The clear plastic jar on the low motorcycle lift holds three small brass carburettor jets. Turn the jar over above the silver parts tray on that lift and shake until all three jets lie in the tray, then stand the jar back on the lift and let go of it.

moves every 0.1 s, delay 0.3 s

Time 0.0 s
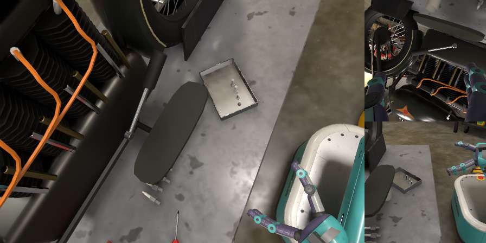C566 R522621259441529575437542435106t500437622i510562623m490562623e555539215

hold
R500500501499501500500
R503502503498504501500
R507506507495509502500
R512510511490515504500
R517513514486521506500
R522517514483528509500
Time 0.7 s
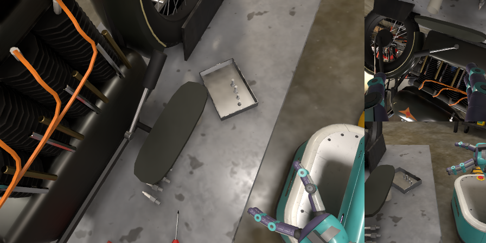C566 R523622260444530577434539436106t500437622i510562623m490562623e555539216

R526522512480535512500
R526529504477536511500
R520536494473532507500
R513540485469529506500
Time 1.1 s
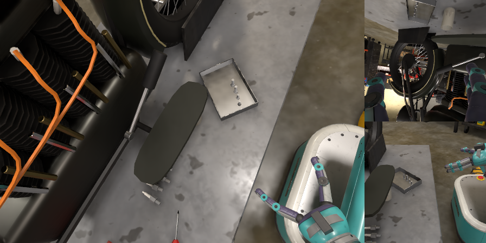C566 R532629266469544584411519458106t500437622i510562623m490562623e552538219

R506539476466530509500
R499536470465537512500
R492532472465547514500
R479527477467556518500
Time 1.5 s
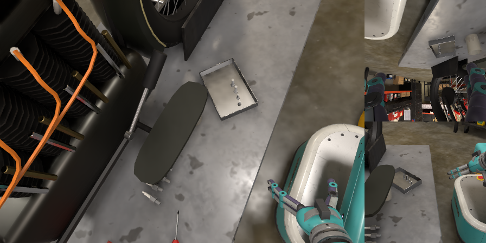C566 R540645262500574567400499501106t500437622i510562623m490562623e547538226

R461520486470560523500
R443512502474561528500
R432503524479561531500
R430494547486558533500
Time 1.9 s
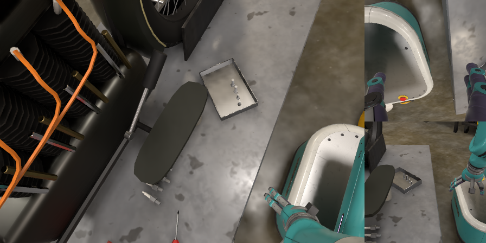C566 R535659249510598517429495571106t500436622i510562623m490562623e540538240

R437486569492555533500
R453483583499547531500
R472485583507531526500
R490488576513518520500
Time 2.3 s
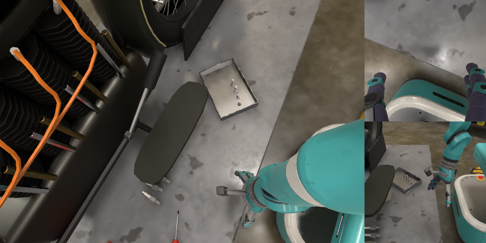C566 R502658266463593499521509597106t500436622i510562623m490562623e536541264

R501489568515512515500
R506490558515509511500
R509491546514507507500
R509493534511506505500
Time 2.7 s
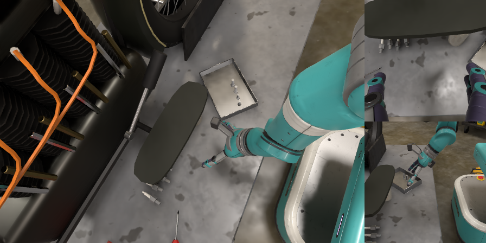C566 R494652296441577523548510587106t500436622i510562623m490562623e537543277

R507496522507504503500
R503498510504502501500
R501500503
hold
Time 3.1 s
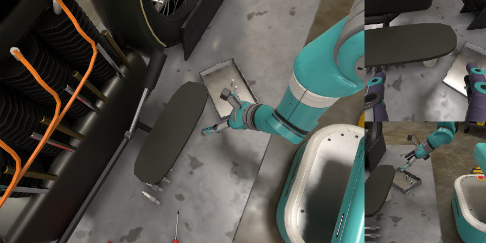C566 R497649315437566542556502583106t500436622i510562623m490562623e539546286

R500500500
hold
R500502499
R500507499e500507500
R500514500e501514500
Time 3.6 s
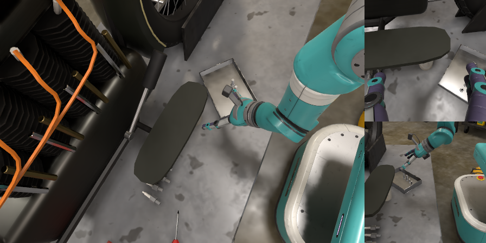C566 R497648316437564544557500582106t500436622i510562623m490562623e539547288

R500520500e501520500
R500525500e499524501
R500528500e497527502
R500524500e498524501
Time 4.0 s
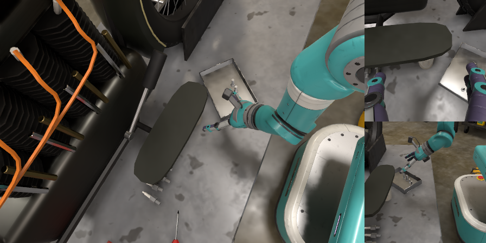C566 R497654316437564544557500582106t500436622i510562623m490562623e539552288

R500520500e500520500
R500519500e501519500
R500520500e501520500
R500521500e500521500
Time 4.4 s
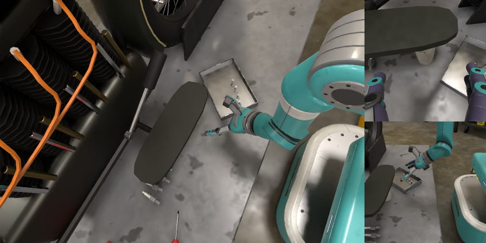C566 R497664316437564544557500582106t500436622i510562623m490562623e538561288

R500520500e500520500
R500519500e500519500
R500517500e501517499
R500511500e504512498
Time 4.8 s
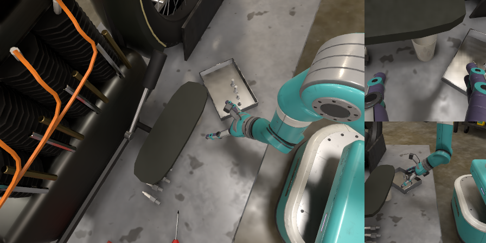C566 R497673316437564544557500582106t500436622i510562623m490562623e538570288

R500504500
R500501500
hold
hold
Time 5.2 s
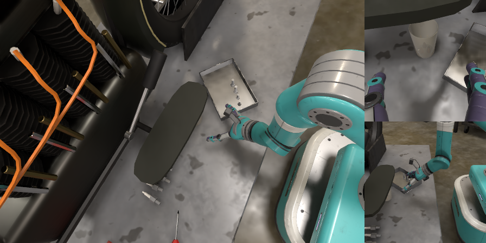C566 R497679316437564544557500582106t500436622i510562623m490562623e539577288

hold
R497503501t500506500i500494500m500494500
R493507503501501501500t500512500i500488500m500488500
R486512507503502504500t500511500i500489500m500489500
R481517509506503507500t500507500i500497500m500497500
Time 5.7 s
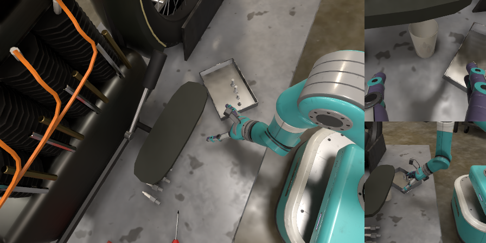C566 R497679316437564544557500582106t500437622i510562623m490562623e539577287

R481519510509505510500t500507501i500495501m500495501
R483518511510506511500t500498500i500498500m500498500
R484518511510507512500t500500499i500497499m500497499
R484518511511507512500t500501499
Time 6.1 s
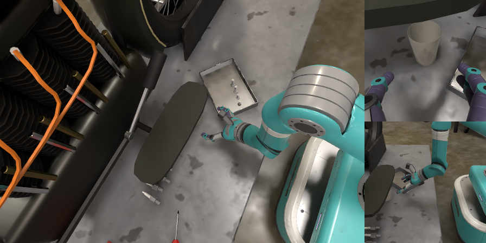C566 R490685319434557550560499580089t500449623i510552624m490552624e534585288

R484518513511506512500t500514501i500491501m500491501
R483518514510506511500t500501500i500499500m500499500
R484517515508505508500i500501500m500501500
R485515515505503505500
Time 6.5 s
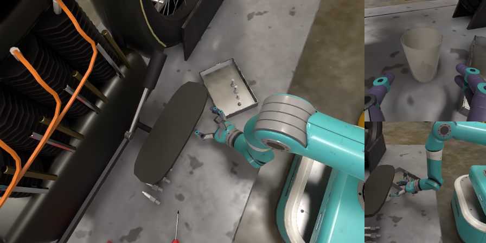C566 R483692325432536563568499574084t500450622i510548623m490548623e526603287

R487511513
R489508511
R493505508
R496503505
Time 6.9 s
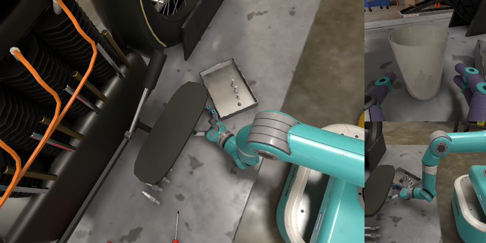C566 R476699331432523570572500569082t500451623i510547623m490547623e524620286

R498501502
hold
hold
Rt500506500i500496500m500496500
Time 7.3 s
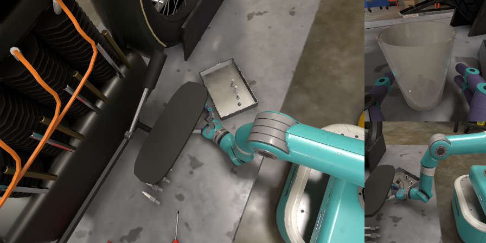C566 R473701334433523570572500569083t500451623i510548623m490548623e525623288

hold
Ri500496500m500496500
Ri500496500m500496500
Ri500496500m500496500
Rt500501500i500495500m500495500
Rt500502500i500495500m500495500
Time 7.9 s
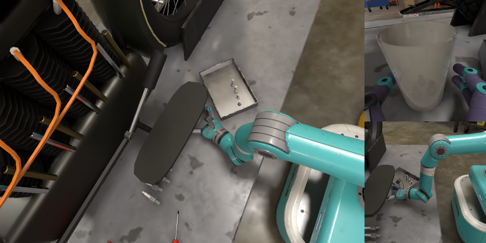C566 R473701334432523570572500569073t500456623i510544623m490544623e525624288

Rt500503500i500495500m500495500
Rt500504500i500495500m500495500
Ri500495500m500495500
Rt500503500i500495500m500495500
Rt500503500i500495500m500495500
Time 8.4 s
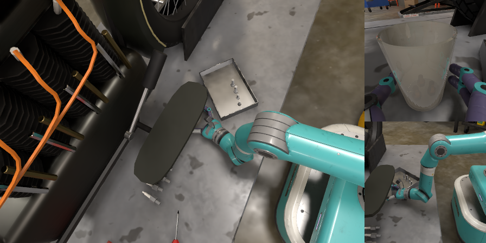C566 R473701334432523570572500569067t500458622i510538623m490538623e525624288

Rt500499500i500499500m500499500
Rt500507500i500495500m500495500
Rt500515499i500491499m500491499
Rt500520497i500487498m500487498
R500500499i500487498m500487498
R501498497t500519497i500484497m500484497
R503495492
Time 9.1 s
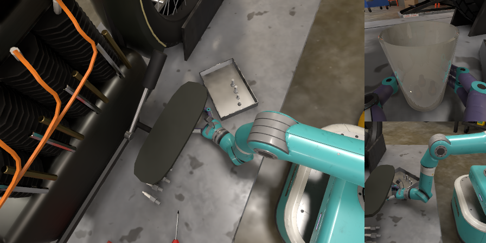C566 R473701334432523570572500569058t500461622i510533623m490534623e525624288

R506492485
R512490479
R518489475
R524487477500500501500
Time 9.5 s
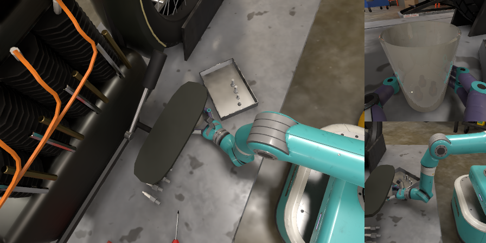C566 R473700332432523570572500570057t500462622i510533623m490533623e524622287

R531486482500499501500
R536486489
R539487497
R538487505501499500500
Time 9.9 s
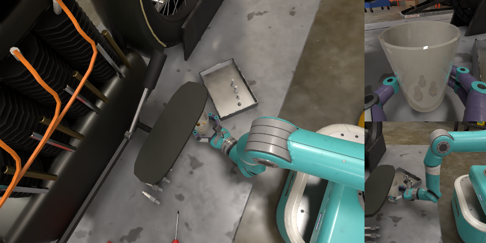C566 R481695322432523570572500570057t500462622i510533623m490533623e522616282

R537488512
R532490517
R524493519
R515495517
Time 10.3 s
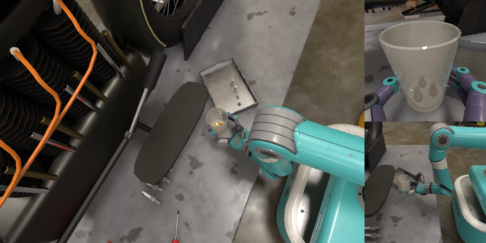C566 R497689321431523569570500571057t500462622i510533623m490533623e525611287

R508497512
R504498507
hold
hold
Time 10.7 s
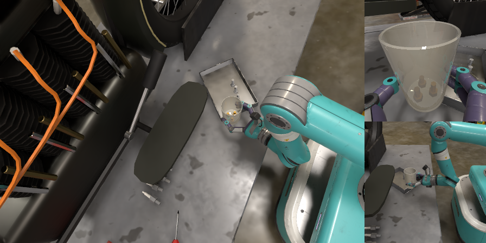C566 R508686328431523568570500571057t500462622i510533623m490533623e533609300

hold
R499500507504498496500
R499499516508497491500
R499496530515496484500
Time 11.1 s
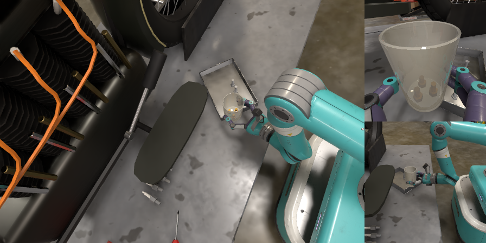C566 R509685330431523569570500571057t500462622i510533623m490533623e534609302

R499495542521494478500
R499495550524493475500
R499495554525493473500
R499495556525494472500
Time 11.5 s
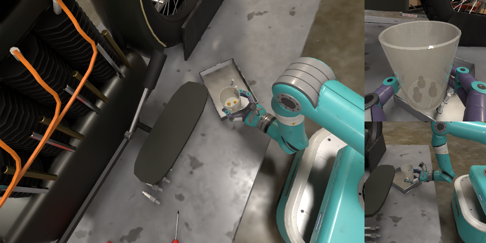C566 R508684342431522569562469572057t500462622i510533623m490533623e541606309

R499495556525494472500
R498495553525494471500
R497495548525494470500
R496500539525494470500
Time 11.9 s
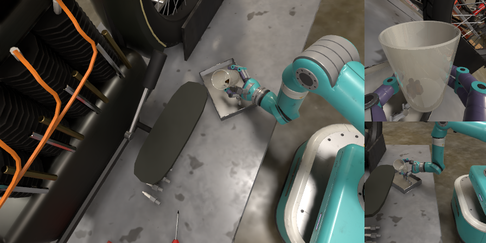C566 R507682363433522571539429559057t500462622i510533623m490533623e549604315

R495506527524494470500
R493513513521494473500
R493517502518495478500
R494516497514496483500
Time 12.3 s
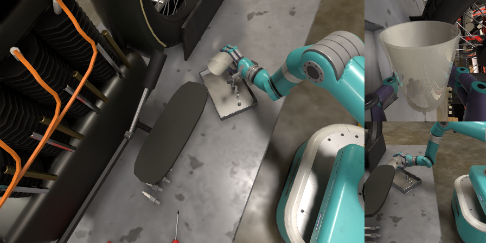C566 R505682382436522573497404526057t500462622i510533623m490533623e554607319

R495511496510497488500
R496506497506498492500
R497504497505498494500
R498503498504498494500
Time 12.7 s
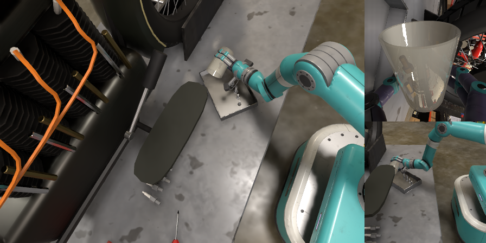C566 R502688383437522575465406499057t500462622i510533623m490533623e552616319

R498502498504499494500
R497501498504499495500
R497501498505498495500
R498500497505498494500
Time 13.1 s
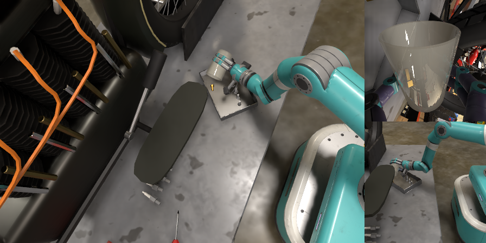C566 R501690383437523575458410492057t500462622i510533623m490533623e551617318

R498499497504498494500
R497498498504498494500
R497498498505498494500
R497497497505498494500
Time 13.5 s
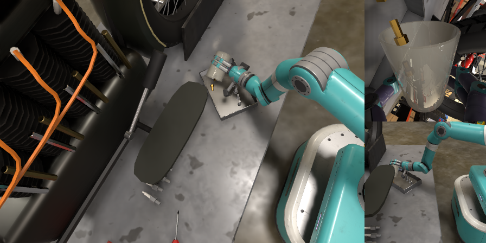C566 R500690381437522575451414484057t500462622i510533623m490533623e550617318

R497496496505498494500
R496493496507498491500
R495490495510497488500
R493489491513495483500
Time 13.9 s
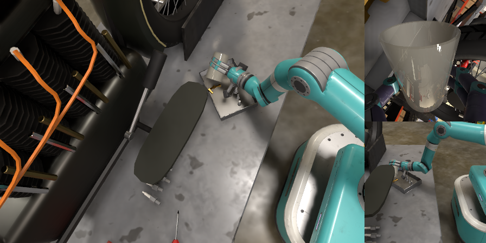C566 R499689380437523574444420477057t500462622i510533623m490533623e549616317

R492488489517494479500
R494491487520493476500
R495492486521492474500
R498490489520492475500
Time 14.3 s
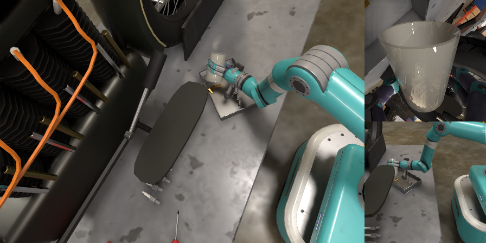C566 R496685377437523575431439461057t500462622i510533623m490533623e548612315

R500487493518493477500
R501490497513495483500
R501493499508497490500
R501487500504499496500
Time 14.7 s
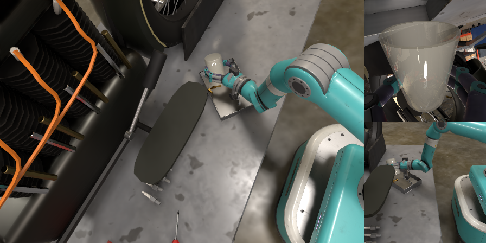C566 R495681372437522574422483440057t500462622i510533623m490533623e545607313

R500482500
R500496500
R500512500500500500500
R500503500
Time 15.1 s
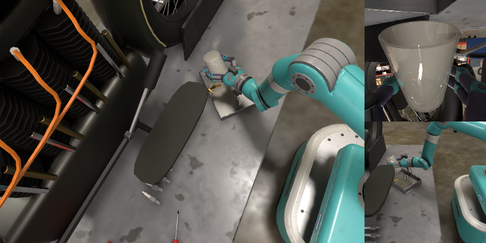C566 R495675371437522575423500436057t500462622i510533623m490533623e546602312

R500488500
R500497500
R500514500
R500513500
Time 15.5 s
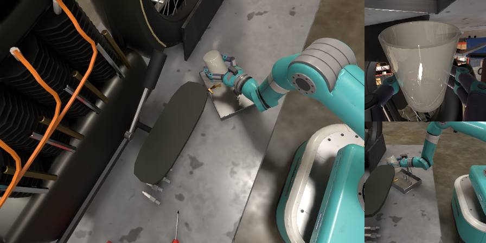C566 R495675371437522575423500436057t500462622i510533623m490533623e546602312

hold
R500501500
hold
hold
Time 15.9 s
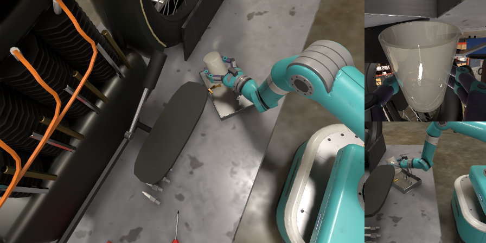C566 R495678371437522575423500436057t500462622i510533623m490533623e545604312

R500499500496501504500
R501500500492503510500
R503500499487505516500
R505500497483506521500
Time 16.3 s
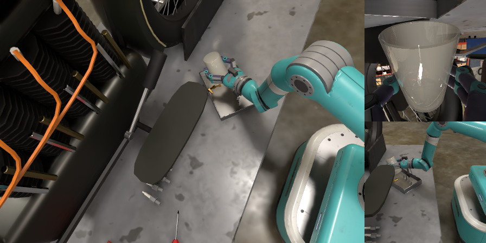C566 R495678371437522575423499436057t500462622i510533623m490533623e545604312

R506500496480507526500
R507501494477507528500
R508501492477507528500
R509501491477507528500
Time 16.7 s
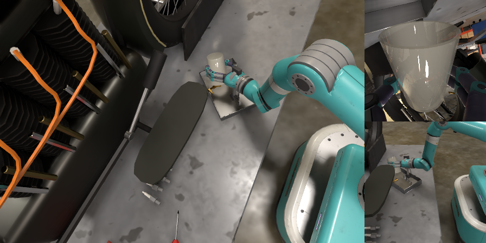C566 R497678370437522574425459449057t500462622i510533623m490533623e546603312

R509501490476507528500
R509500488476507528500
R509500485476507528500
R510501484476507528500
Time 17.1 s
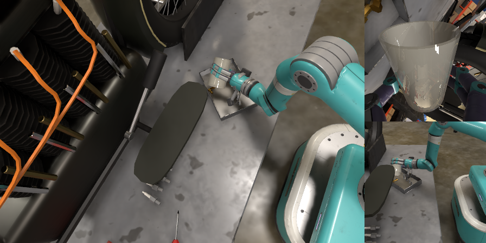C566 R501679367436523573443422474057t500462622i510533623m490533623e547602313

R509502482476507528500
R508502481476507528500
R508502479475507527500
R507502478475507527500
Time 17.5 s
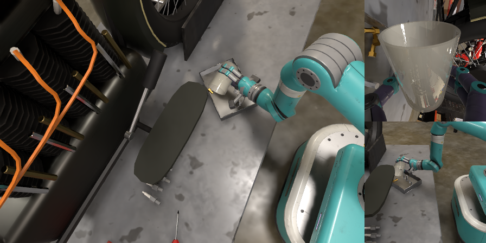C566 R505679359434523571484403517057t500462622i510533623m490533623e548601313

R506503476475508527500
R504504475475508527500
R502504474475507527500
R501504473475507527500
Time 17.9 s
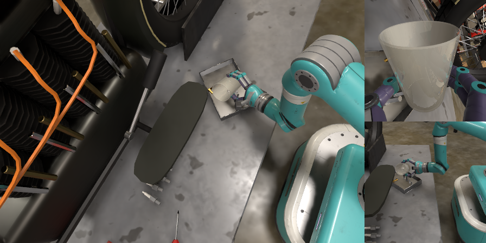C566 R508680351432524570520415548057t500462622i510533623m490533623e547601312

R498505472475508527500
R495506470475509526500
R490508467477508524500
R484511465480507521500
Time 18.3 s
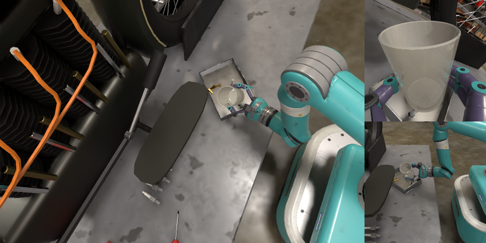C566 R510682339431524568554454570057t500462622i510533623m490533623e542603309

R473515466488504513500
R463518470
R459518481
R460516493
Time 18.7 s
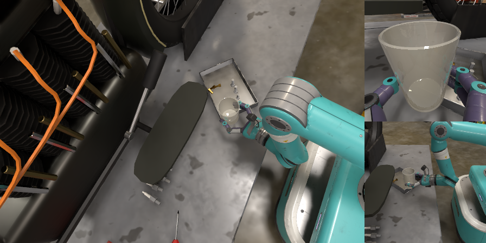C566 R504686325431524568570497572057t500462622i510533623m490533623e531608297

R465514502
R471512508
R476510511
R481509511
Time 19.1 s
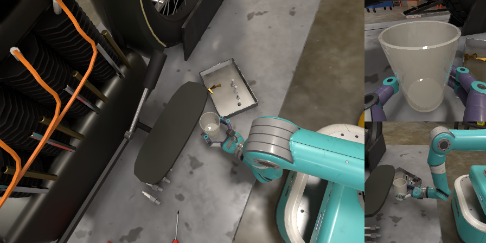C566 R487693318431523568570500571057t500462622i510533623m490533623e522614281

R486508510
R489507509
R493507507
R497506504
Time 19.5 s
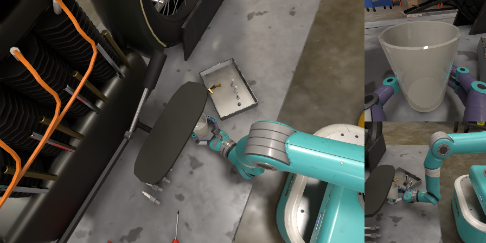C566 R477698322431523568570500571057t500462622i510533623m490533623e522619281

hold
R500501500
hold
hold
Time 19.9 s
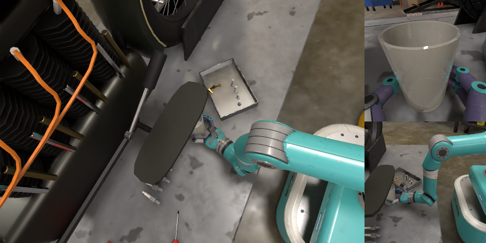C566 R475701324431523568570499571057t500462622i510533623m490533623e523622282

Rt500510499i500492499m500492499
Rt500499500i500499500m500499500
Rt500499500i500501500m500501500
Rt500498500i500503500m500503500
Rt500497500i500504500m500504500
Rt500493500i500510500m500510500
R500500501t500486500i500516500m500516500
Rt500490500m500513500
R500500500
hold
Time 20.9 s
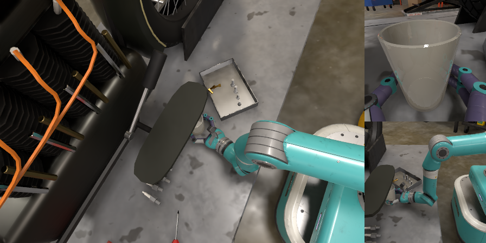C566 R475701324431523568570499571067t500457622i510538623m490538623e523622282

hold
hold
hold
hold
R501499499
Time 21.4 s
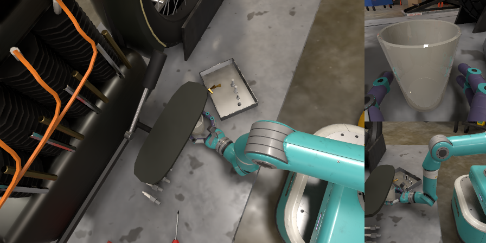C566 R475701324431523568570499571089t500448622i510551623m490551623e523623282

R504498496
R509496490
R515492484
R520487479498500499500
R524482475496501497500
R523478476494502494500
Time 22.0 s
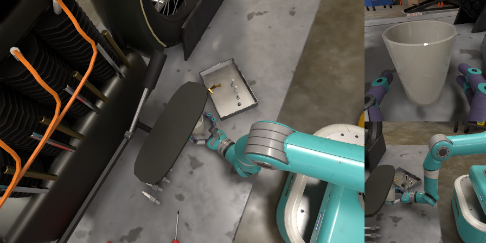C566 R477700322431524568570499571089t500448622i510551623m490551623e522621281

R520475479491502491500
R517472483488502490500
R514471485488502489500
R511472488491501491500
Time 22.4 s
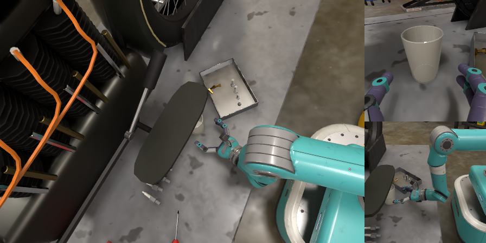C566 R486693313433531567571500571089t500447622i510551623m490551623e521610275

R509474491494501494500
R506480494496501496500
R503486497
R501492499
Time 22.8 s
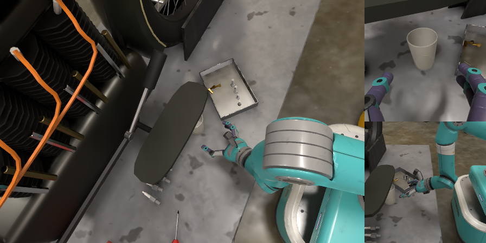C566 R493681306440550562572500569089t500447622i510551623m490551623e527587271

hold
hold
hold
hold
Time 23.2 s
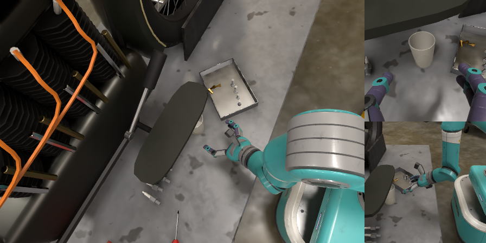C566 R495675304442554561573500569089t500447622i510551623m490551623e531578269

hold
hold
hold
hold
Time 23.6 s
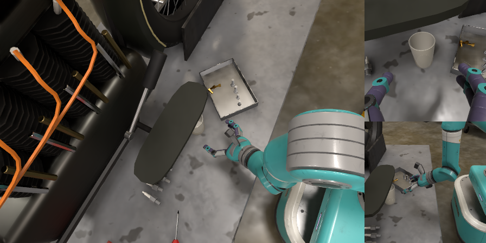C566 R495675304442554561573500569089t500447622i510551623m490551623e531578269

hold
hold
hold
hold
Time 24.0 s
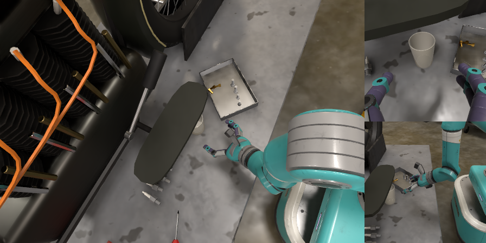C566 R495675304442554561573500569089t500447622i510551623m490551623e531578269

done
